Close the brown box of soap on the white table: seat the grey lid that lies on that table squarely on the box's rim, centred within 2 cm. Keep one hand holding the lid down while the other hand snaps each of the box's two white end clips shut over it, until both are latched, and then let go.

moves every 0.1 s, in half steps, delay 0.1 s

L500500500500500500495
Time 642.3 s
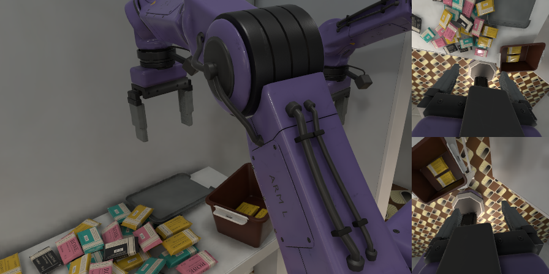C525 R571594447500600500578500563094e599513372 L476572405500600500578500563094e511521329

L499508506500506500500
L499522515502518501487
L499546535505538503500
L500574555507560503485
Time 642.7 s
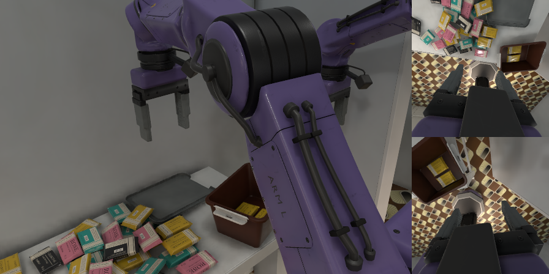C525 R571594447500600500578500563094e599513372 L476573406500600501581500559076e511522330

L501596573509578504500
L498610583510588507487
L498618588511592510500
L498620588511594510486
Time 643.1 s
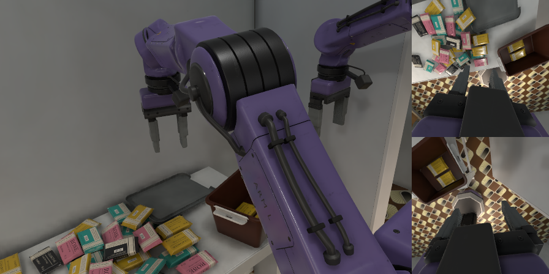C525 R571594447500600500578500563094e599513372 L476588418499600505598500521048e507527335

L499622586510594511500
L499622586511594514487
L499622586511592514500
L500622584510588516493
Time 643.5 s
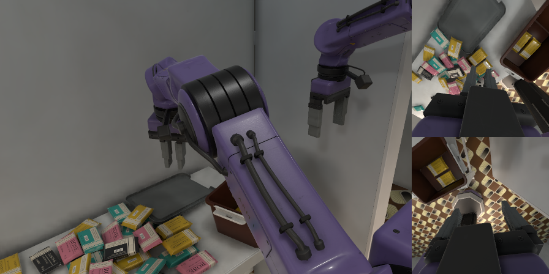C525 R571594447500600500578500563094e599513372 L476608431497599511595506470021e503539345

L500622575508578515500
L500622562507566512500
L501618545506546510500
L501612527504528506500
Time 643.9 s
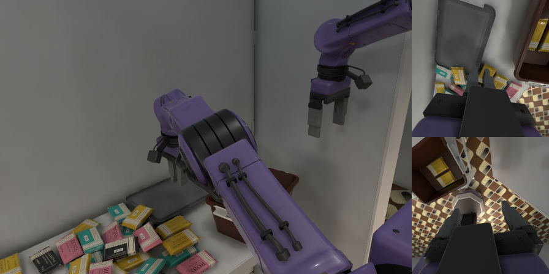C525 R571594447500600500578500563094e599513372 L476627443496599517574514434014e501556353

L500596513
L500574504
L499546502
L500524500502500501500
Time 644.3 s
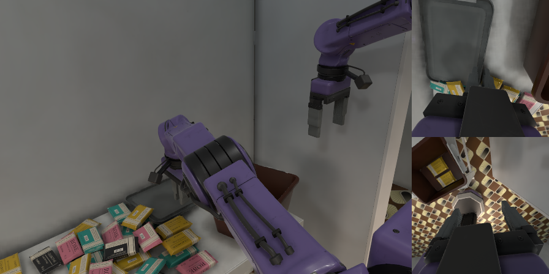C525 R571594447500600500578500563094e599513372 L476642445496598518567516428014e501568357

hold
hold
hold
hold
L500506500
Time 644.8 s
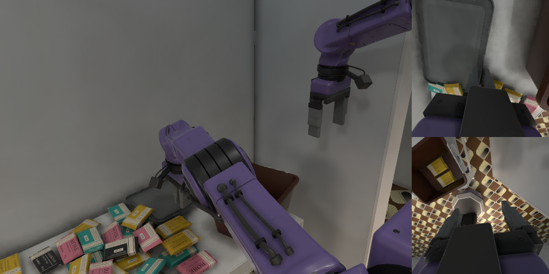C525 R571594447500600500578500563094e599513372 L476644445496598519567516428014e501569357

L500512500502498501497
L501522498
L501530498
L501532498
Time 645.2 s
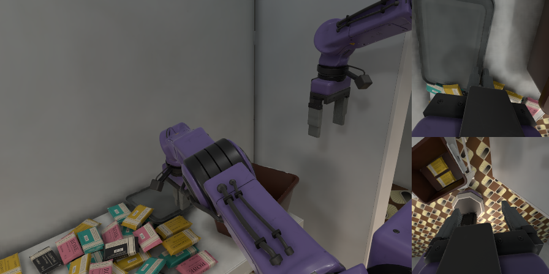C525 R571594447500600500578500563094e599513372 L476646445495598519568517429011e501569357

L502530501
L502522501
L502516501501500498496
L497510501
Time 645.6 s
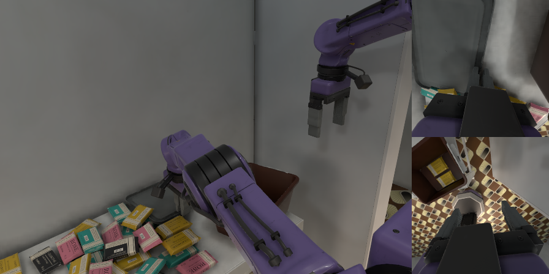C525 R571594447500600500578500563094e599513372 L476651445495598519568517429011e501572357

L496506503
L496504503
hold
hold
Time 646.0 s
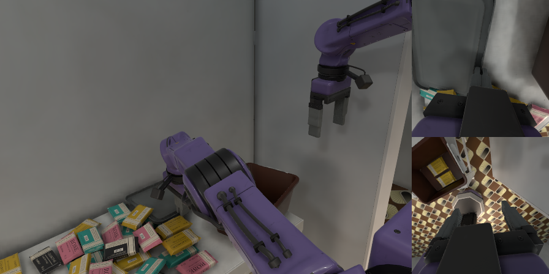C525 R571594447500600500578500563094e599513372 L476651445496598520568517429004e501574357

L500504500500500500495
hold
hold
hold
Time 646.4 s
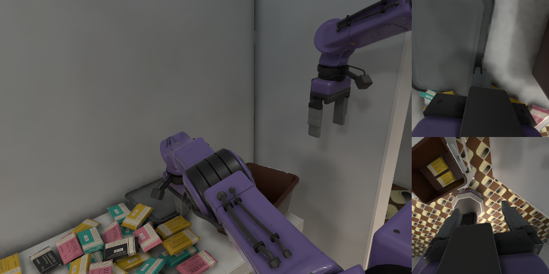C525 R571594447500600500578500563094e599513372 L476652445496598520568517429003e501574358

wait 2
R487502500502492505500 L501498503
R468506503504480511493 L504494506
R440512505508462521500 L512488512
R416516505511446527494e518494524 L518478517
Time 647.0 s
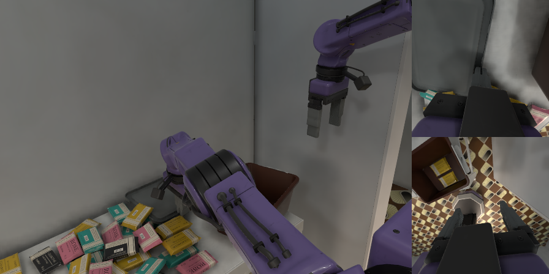C525 R568595447497600501574502567087e600513372 L476651446496598519568517429002e501574358

R399518503514432535500e524494533 L522458519
R391518502517426539494 L522434515500500500500
R391516497522424542500 L514404507497500496500
R398514492527424541495 L511382496494500495500
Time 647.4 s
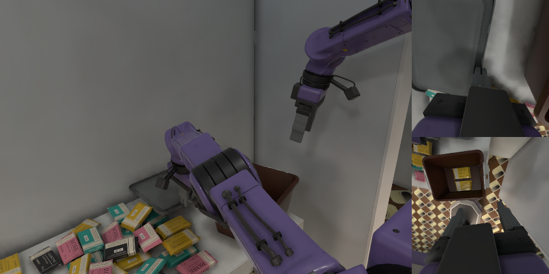C525 R552598448478597503544507589076e603512377 L479644449496598519568517429002e503574359

R405512486534426540500 L509370485489498490500
R410510480539428540494 L512370475486494487500
R417508474541430539500 L520388458484486483500
R422504468546432539494 L529408443482476483500
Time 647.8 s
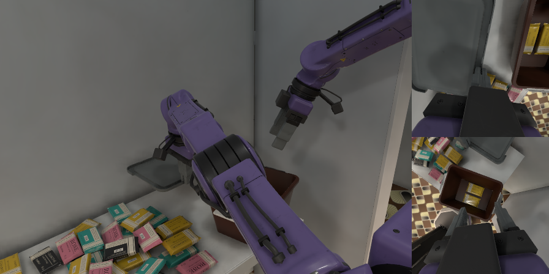C525 R535600445452588507500492600065e612512388 L482622446502599513571508430002e505567358

R432502461550434539500 L539430426480466482500
R438500453555438539495 L549444415478460481500
R448498447556440540500 L552452408476456480500
R452496442559444539494 L553456406474454479500
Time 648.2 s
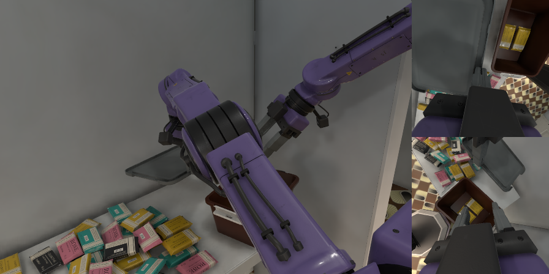C525 R525601438433573509470462588054e624515400 L488612434510599503584493445002e502549351

R461494437563448536500 L553456406475454477500
R468490432567452536495 L554456408475454477500
R473488425569456537500 L553456410477456478500
R474488424565458535500e535572576 L551458416478458481500
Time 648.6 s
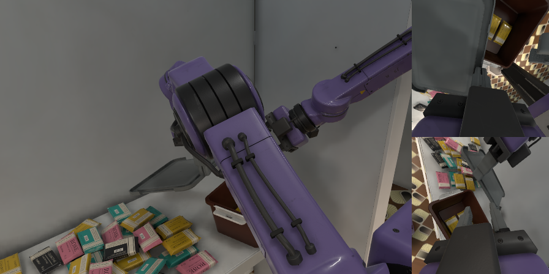C525 R519600430419558510460433562043e632522411 L496606421520598495592479467002e501539344

R470494437554466530500 L541466431481466484500
R462502453542476524500 L531476448485474489500
R461508475524486514500 L516486470
R464512487512494508497 L508494484495492496500
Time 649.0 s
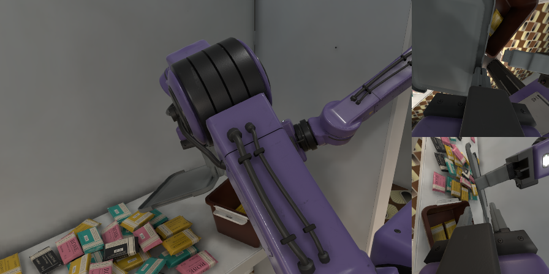C525 R514600420409541510464412531043e635531422 L502601410529595491594470487002e501530335

R476508495
hold
R497500501
hold
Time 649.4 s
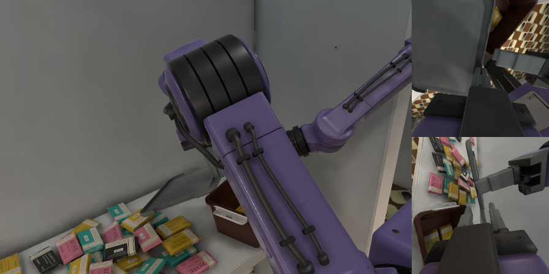C525 R510601419408539509465411528040e630534424 L503601409531595490594468489002e501529334

hold
hold
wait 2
R492502498500498500493
R483504499501498498484
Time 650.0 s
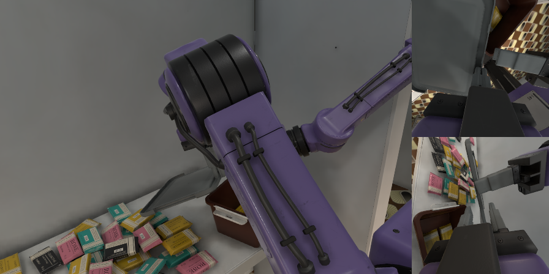C525 R510601419408539509465411528039e630534424 L503601409531595490594468489002e501529334

R472510498
R466512497501498498497
R468512498
R476508500
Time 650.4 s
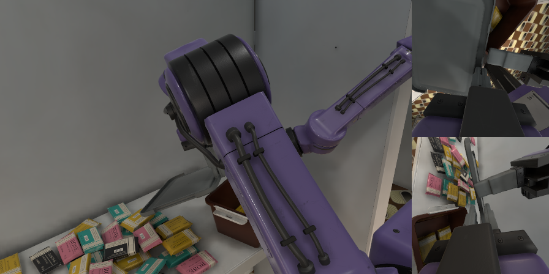C525 R506602419408539509464411527021e626534425 L503601409531595490594468489002e501529334

R487504500
hold
hold
R500500500500500500480
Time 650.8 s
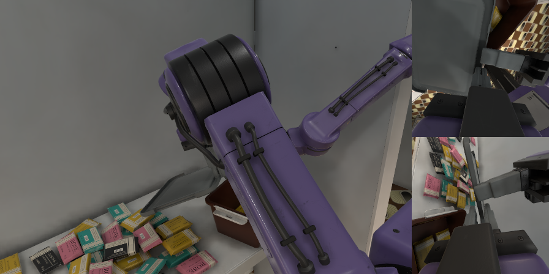C525 R504603419408539508464411527021e623535425 L503601409531595490594468489002e501529334

hold
hold
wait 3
R500496500 L500496500
R500488500e502490501 L500488500e497490501
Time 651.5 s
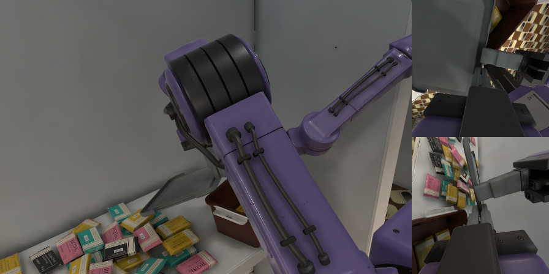C525 R504603419408539508464411527009e623535425 L503601409531595490594468489002e501529334

R500474500e502476501 L500474500e497476501
R500458500e502460501 L500458500e497460501
R501442498e502446496 L500442500e500450500
R501436498e503440495 L501436498e500446500
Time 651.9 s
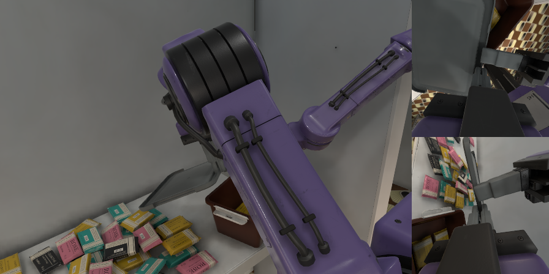C525 R504599419409540508464411527009e623532425 L503596409531595490594468489002e501527334

R501436498e502440496 L501436498e500444500
R501438498e503442499 L501438498e500444500
R500444500e500444500 L500444500e499444502
R500444500e499446502 L499444502e501446503
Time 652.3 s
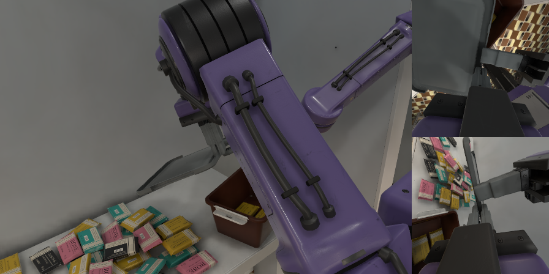C525 R504589419409540508464411527009e623522424 L503586409531595490594468489002e501518334

R500446500e499446502 L500446500e501446503
R500444500e500446500 L500444500e502446501
R501444498e500446500 L500444500e500446500
R500446500e500446500 L500446500e500446500
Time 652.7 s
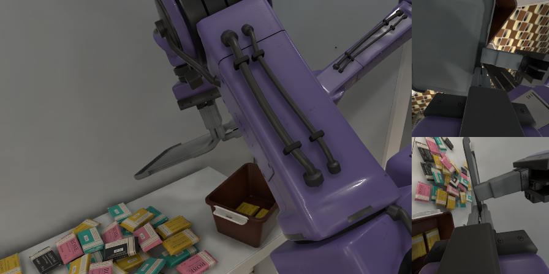C525 R504580419409540508464411527009e623513424 L503577409531595490594468489002e501509334

R500446500e500446500 L500446500e499446502
R500448500e499446502 L500448500e499446502
R500446500e499446502 L500446500e500444500
R501448498e499446502 L500448500e499444502
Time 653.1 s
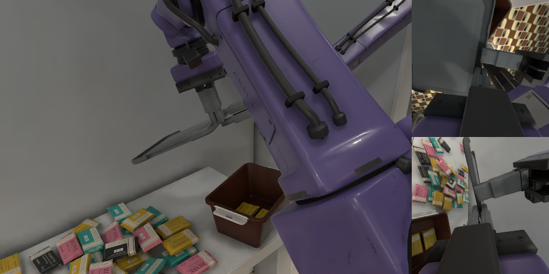C525 R504571419409540508464411527009e623504424 L503568409531595490594468489002e501500334

R501454498e497452507 L500454500e501446503
R501468498e497464507 L501468498e501458503
hold
L500494500
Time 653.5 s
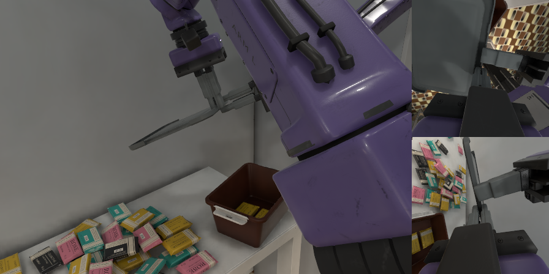C525 R504564419408539508464411527009e623496425 L503562409531595490594468489002e501491334

hold
hold
hold
L500498500500500500514
L500498500500500500507
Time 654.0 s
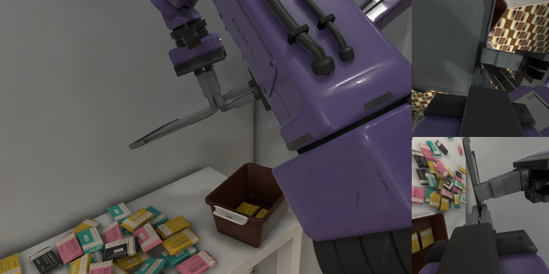C525 R504564419409540508464411527009e623496425 L503561409531595490594468489002e501490334

hold
L494488499
L493472501502502501500
R500498500 L488444501505508503500
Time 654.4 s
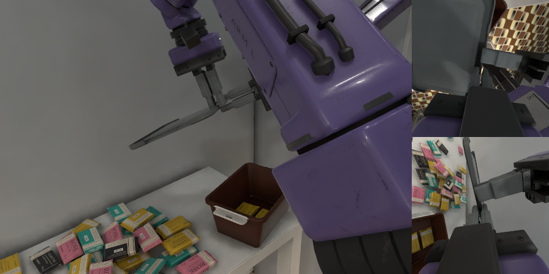C525 R504564419409540508464411527009e623495425 L503561409531594490594468489008e501490334

L486422502511514505492
L487418500514518507500
L489426499514518507500
R504506500489506504500 L496450498
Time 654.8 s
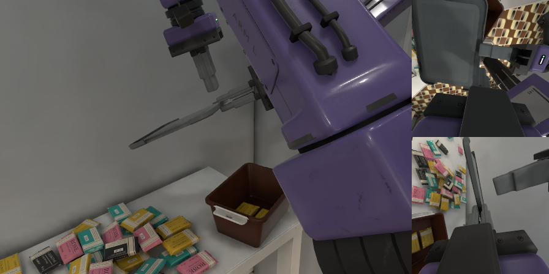C525 R504564419409540508464411527009e623495425 L500549410528596494594471481000e502487331

R511514501475516506500 L498474499505506503500
R522530504450532512500
R535546505427544519500
R544560505408554525500
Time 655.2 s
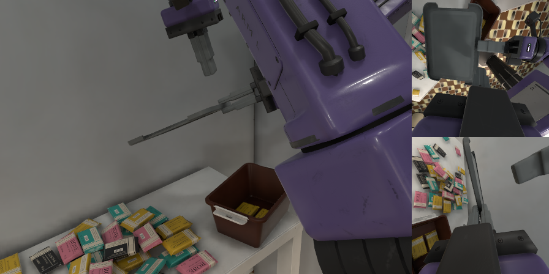C525 R506567419408538512471415544009e625501429 L500545409526596496593473476000e502486329

R548564505397560531500e544634565
R551564509393562536500 L503512504500502500500
R551562509391560539500 L506528510502504501500
R551556509393558545500 L512558517505510503500
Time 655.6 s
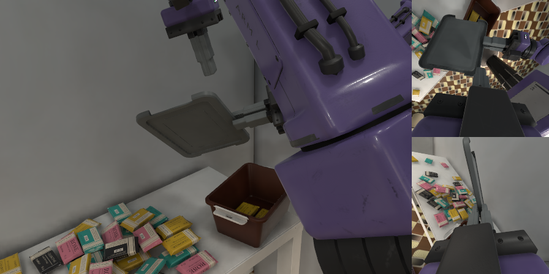C525 R512576420408532521500446584009e630517437 L500545410526596496593473476000e502486330

R552552507393556549500 L519584526508512506500
R552550507393554554500 L524608533512516508500
R552550507394552556500e541606497 L526620539514518509500e503516521
R552558507394548561500e537602491 L528626540515520509500e505532540
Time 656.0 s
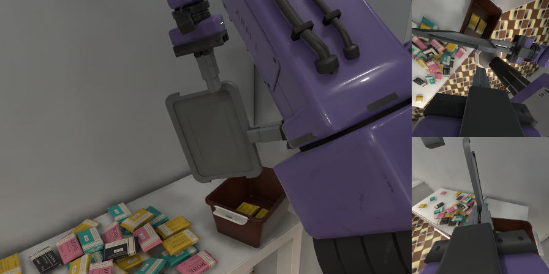C525 R520584421409525534536506593009e637537441 L503556413524597498592476470000e502488333

R553566505395546563500e531596486 L528628540514520509500
R553580505398542567500e526594481 L530630540514518509500
R553584505399540569500 L529628542515518509500
R551588504404538572500 L529630542515518509500
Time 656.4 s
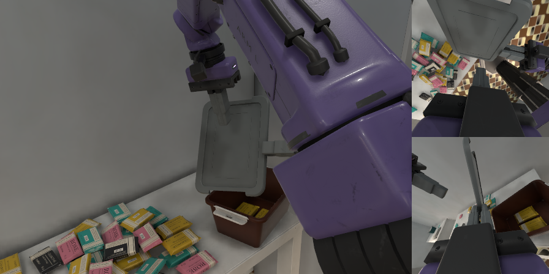C525 R529594422413518545544568559009e642553439 L507577420520598502589483458000e503494340

R548586505409534570500 L529630542515520509500
R539586503428528559500 L527626541515518509500
R528584502446518543500 L528620540514518509500
R517572501470512526500 L522602533512514508500
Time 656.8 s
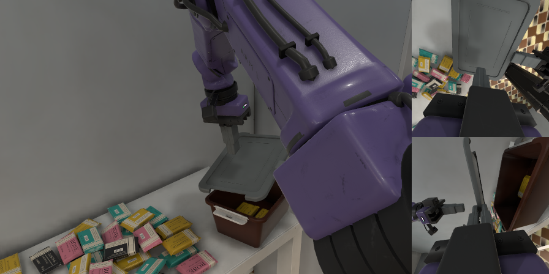C525 R537609423417510555518598508009e644565435 L512598426515599508585491448000e505504348

R509554500 L517578526511512505500
R503534499 L510546516
Re500510496
hold
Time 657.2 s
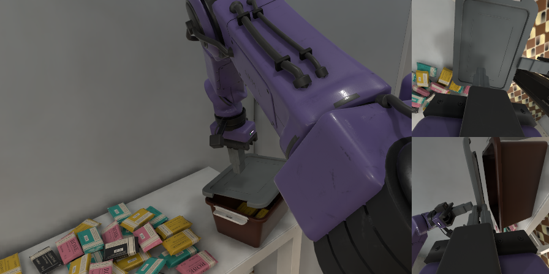C525 R539619424419509558507600495009e641570434 L515612431513598512581497442000e507512354

hold
hold
hold
R500506500 L500500500
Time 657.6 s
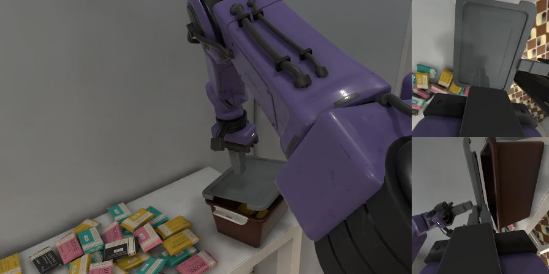C525 R539620424419509558507600495009e641571433 L515613431513598513581497441000e507512354

R500514500499502497500
R500520500
R500520500
R500516500
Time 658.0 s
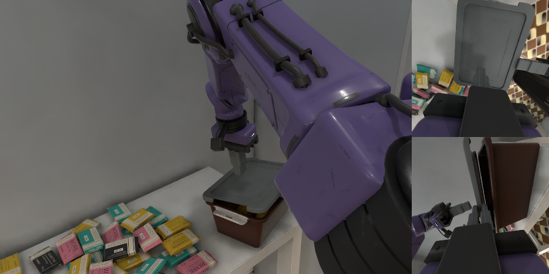C525 R539622424420510559508599494009e641572433 L515613431513598513581497441000e507512354

R501512498
R504506497
R506504496500500500514
R505500498500500500505
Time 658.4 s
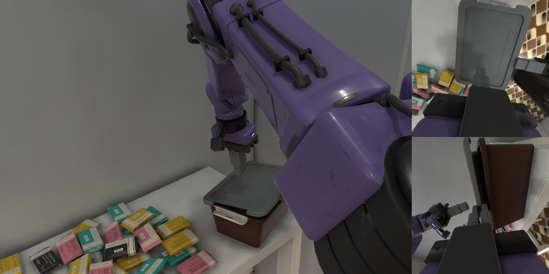C525 R539624423420510559508599494009e640573433 L515613431513598513581497441000e507512354

R504500497
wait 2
R502500496
R504498495500500500510 L500502500
L503510504
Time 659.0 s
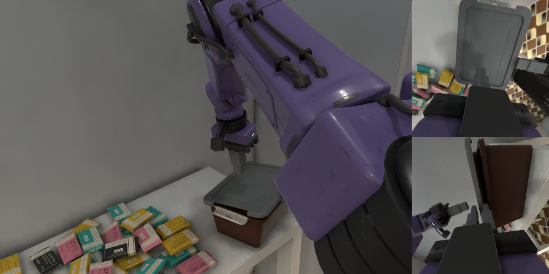C525 R540624423420510559508599494014e640573433 L515613431513598513581497441000e507512354

R503500499500500500517 L506520507
R500506500 L510538511e504534515
R500510500500500500506 L514554518e498552519
R500514500 L515562520e493564519
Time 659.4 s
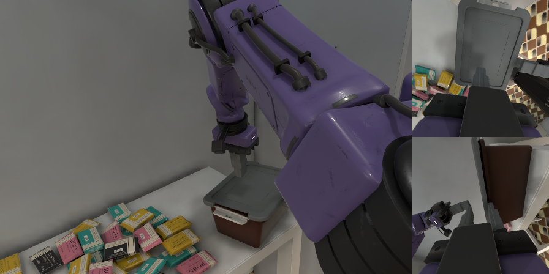C525 R540624423420510559508599494036e641573433 L516615432513598513581497441000e507515355

R503516499 L515564520e491568518
R511516492 L511554514e496556514
R520512485 L507544508
R520506485 L503530504
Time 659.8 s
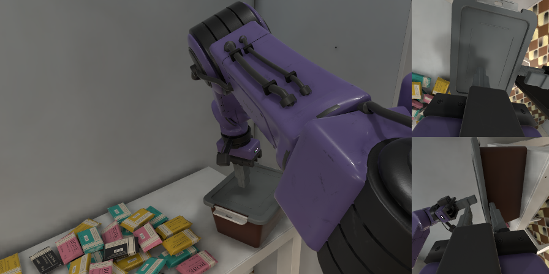C525 R540626423420510559508599494042e640574432 L518625435513598513581497441000e506525358

R513502491 L502520501
hold
hold
hold
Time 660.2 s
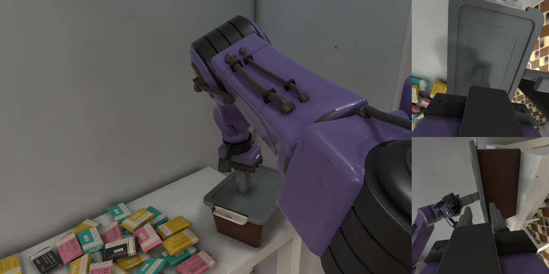C525 R543627420420510559508599494042e641574432 L518628436513598513581498441000e507528359

hold
hold
hold
R499502502
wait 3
R510504516498500499494
R524510533497500496480
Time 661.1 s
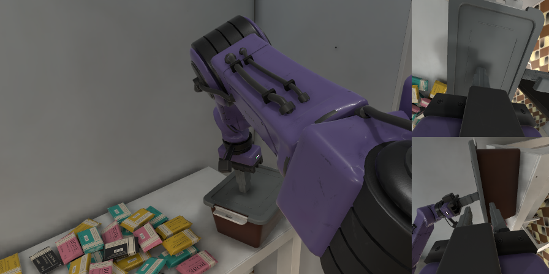C525 R543627420420510559508599494042e641575432 L518628436512598513581498441000e507528359

R548518562494500493500
R568526585492500489487
R584532604491498487500
R587536612489498486492e583438488
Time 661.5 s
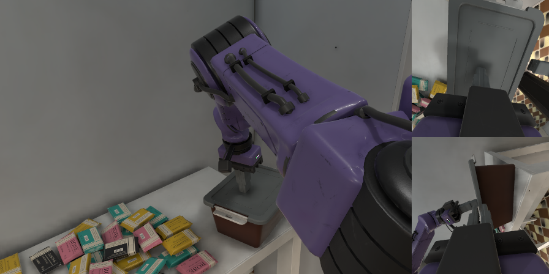C525 R549629428420514558511599492008e647569433 L518628436513598513581498441000e507528359

R573538612491498487500
R551538608492500489500
R511532598
R476524584
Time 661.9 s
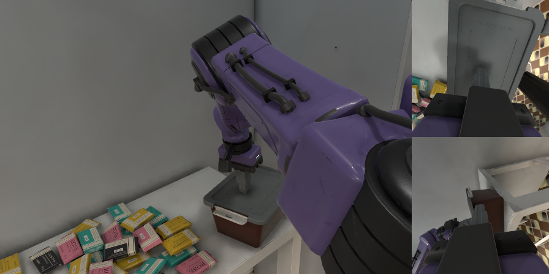C525 R561635445421522557518597487000e658561431 L518628436512598513581498441000e507528359

R446514567
R433506553
R438502537
R452498526
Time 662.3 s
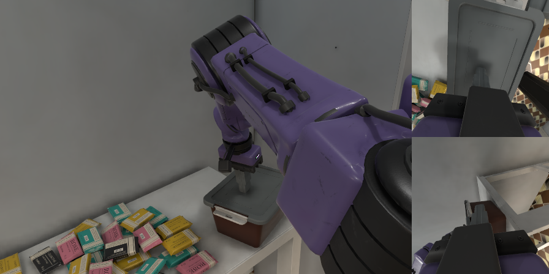C525 R556638458421524557519597486000e652561434 L518628436512598513581498441000e507528359

R475490519
R491478514
R501468512
R503462508
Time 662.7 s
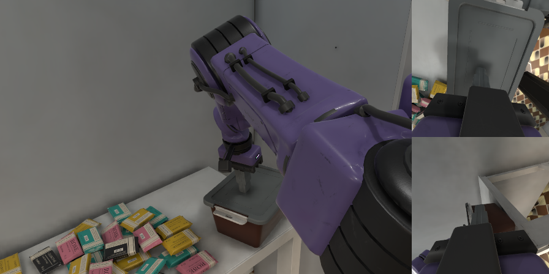C525 R550637461421524557519597486000e648561435 L518628436513598513581498441000e507528359

R503452504e532480493
R496442498
R493446492
R488456488
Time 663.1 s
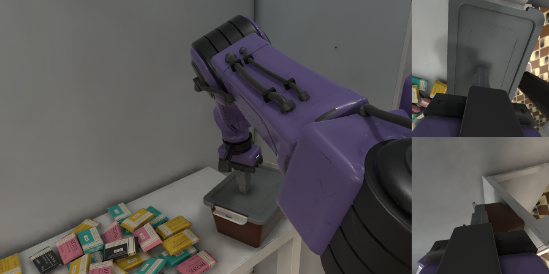C525 R551630462421524557520597486000e653557435 L518628436512598513581498441000e507528359

R483474479
R479486475
R478498472
R479508475
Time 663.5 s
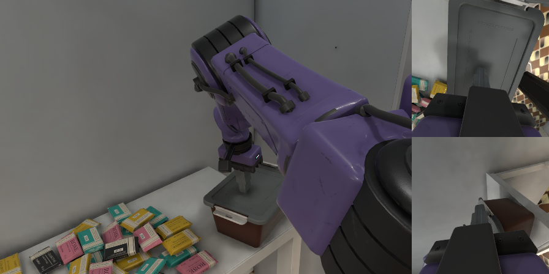C525 R548624459421524557520597486000e654556435 L518628436512598513581498441000e507528359

R483516479
R488518483
R489516486
hold
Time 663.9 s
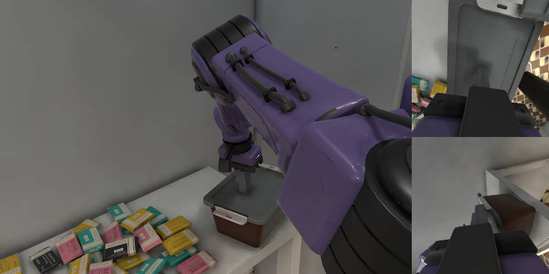C525 R546625456421524557519597486000e651557435 L518628436512598513581498441000e507528359

hold
hold
R496500494
R495490487
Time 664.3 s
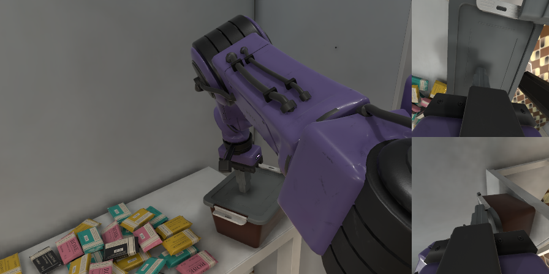C525 R546625455422523558518597487000e651557435 L518628436512598513581498441000e507528359

R485476466
R472466447
R452470420
R431480397500502500500e428532512
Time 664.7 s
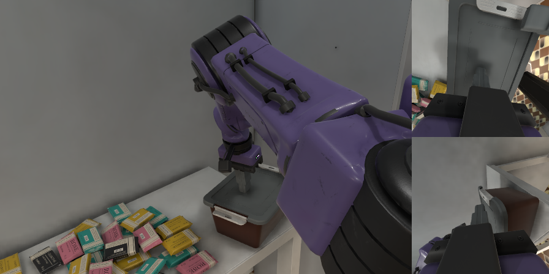C525 R543622449421524557519597486000e651557436 L518628436512598513581498441000e507528359

R417492381e400550510
R410498376500504500500e381560504
R409500373e373562493
R410502376500504500500e367562482
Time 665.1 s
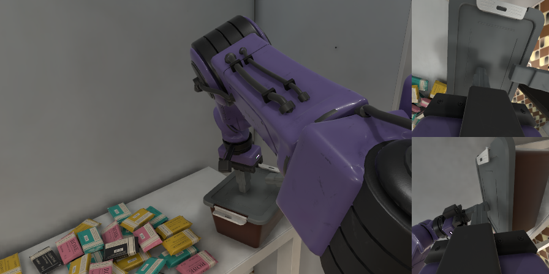C525 R530620431422524558519597486000e637563437 L518628436512598513581498441000e507528359

R415506376e371562468
R425512378e379562456
R444528389e402562450
R466548407
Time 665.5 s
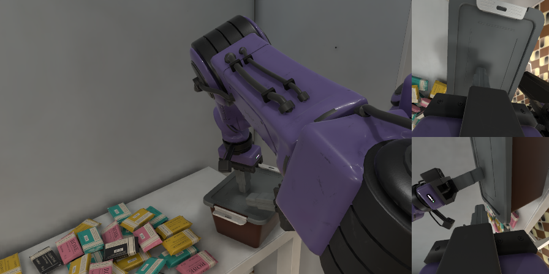C525 R517621411423524559519597486000e616573434 L518628436512598513581498441000e507528359

R486570436
R496582467
R492580498
R483564521
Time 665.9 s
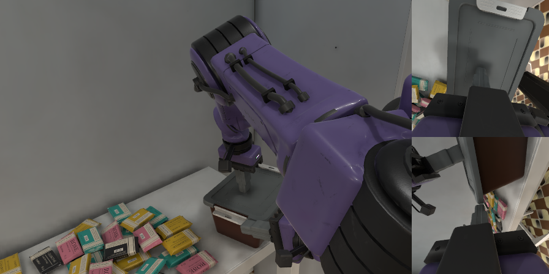C525 R514631401423524559519597486000e606581426 L518628436512598513581498441000e507528359

R478542532
R477520531498500499500
R481498517
R486480507
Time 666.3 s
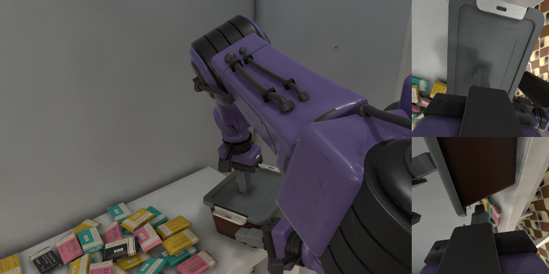C525 R511638405423524559519597486000e605583424 L518628436512598513581498441000e507528359

R490468498e500494504
R495462497
R498450499
R502442505
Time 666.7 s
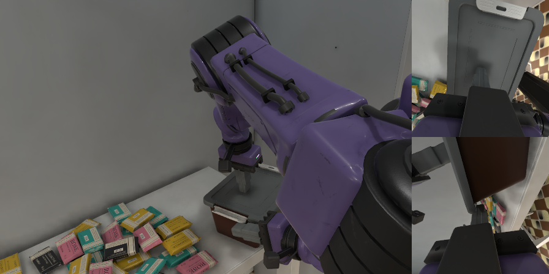C525 R509633405423524559519597485000e604582425 L518628436513598513581498441000e507528359

R506446511
R508458515
R513474524
R519484531
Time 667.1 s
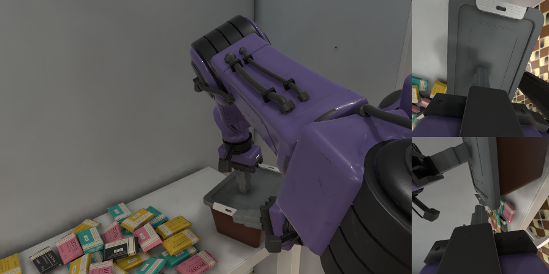C525 R510625406423524559519597485000e606578428 L518628436513598513581498441000e507528359

R520498532
R519508529
R514514522
R513518519
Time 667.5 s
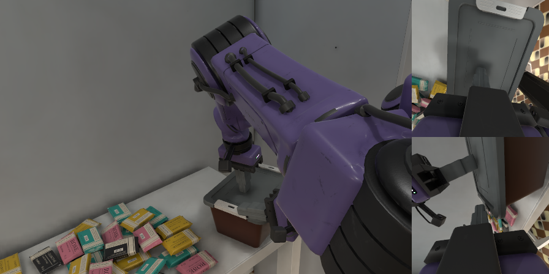C525 R513624410423524559519597485000e610575431 L518628436513598514581498441000e507528359

hold
R505512509
hold
R503510508
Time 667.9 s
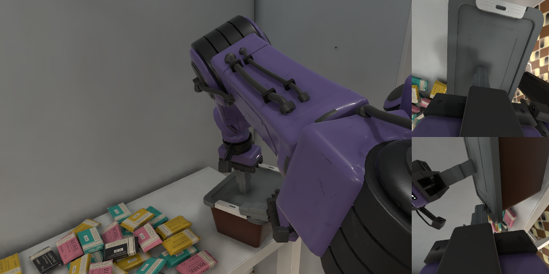C525 R514625411422523558518597486000e611575431 L518628436513598514581498441000e507528359

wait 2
R504500506e506502501 L498498499
R507490503e510500502 L499484497
R515468496 L495454496
R525446485501502498514 L494422495499500502518
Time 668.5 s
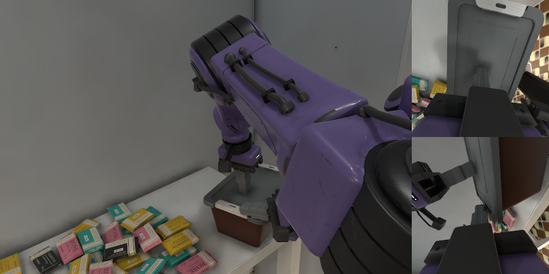C525 R515625412423523559518597486000e612575432 L518628436513598513581498441000e507528359

R542426467500502500508 L488394488
R557420454500500500516 L486382482500500500524
R570426445500500500500 L486396482
R574434442500500500519e527498504 L490418489
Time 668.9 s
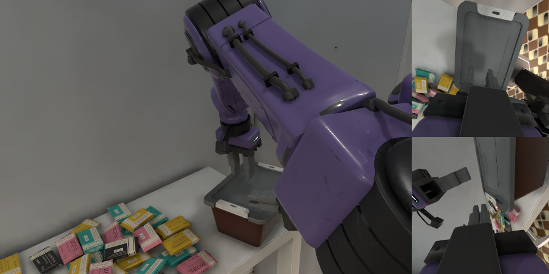C525 R520615408423524559519597485011e615572434 L517614434512598513581498441030e505517355

R566452449 L493452492
R549466461
R529480476
hold
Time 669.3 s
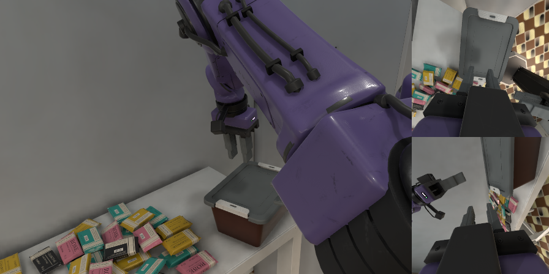C525 R531606400423525559519597485030e619572434 L515603433512598513581498441030e504510351

hold
hold
hold
hold
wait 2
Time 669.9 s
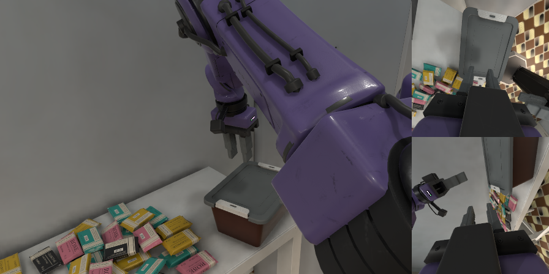C525 R533605398423524559519597485030e619572434 L515603433513598513581497441030e504510351

R501500498
hold
hold
hold
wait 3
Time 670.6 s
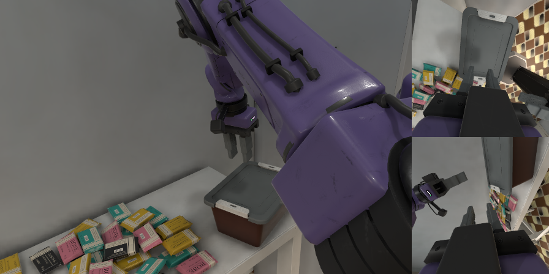C525 R533605398423524559519597485030e619572434 L515603433513598513581497441030e504510351

hold
hold
hold
hold
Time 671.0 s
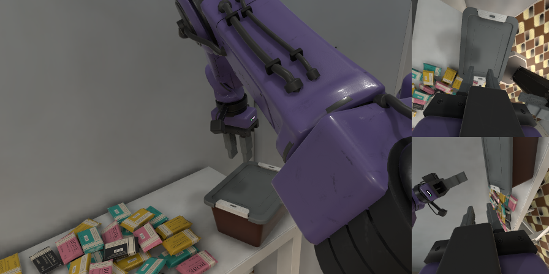C525 R533605398423524559519597485030e619572434 L515603433513598513581497441030e504510351

done
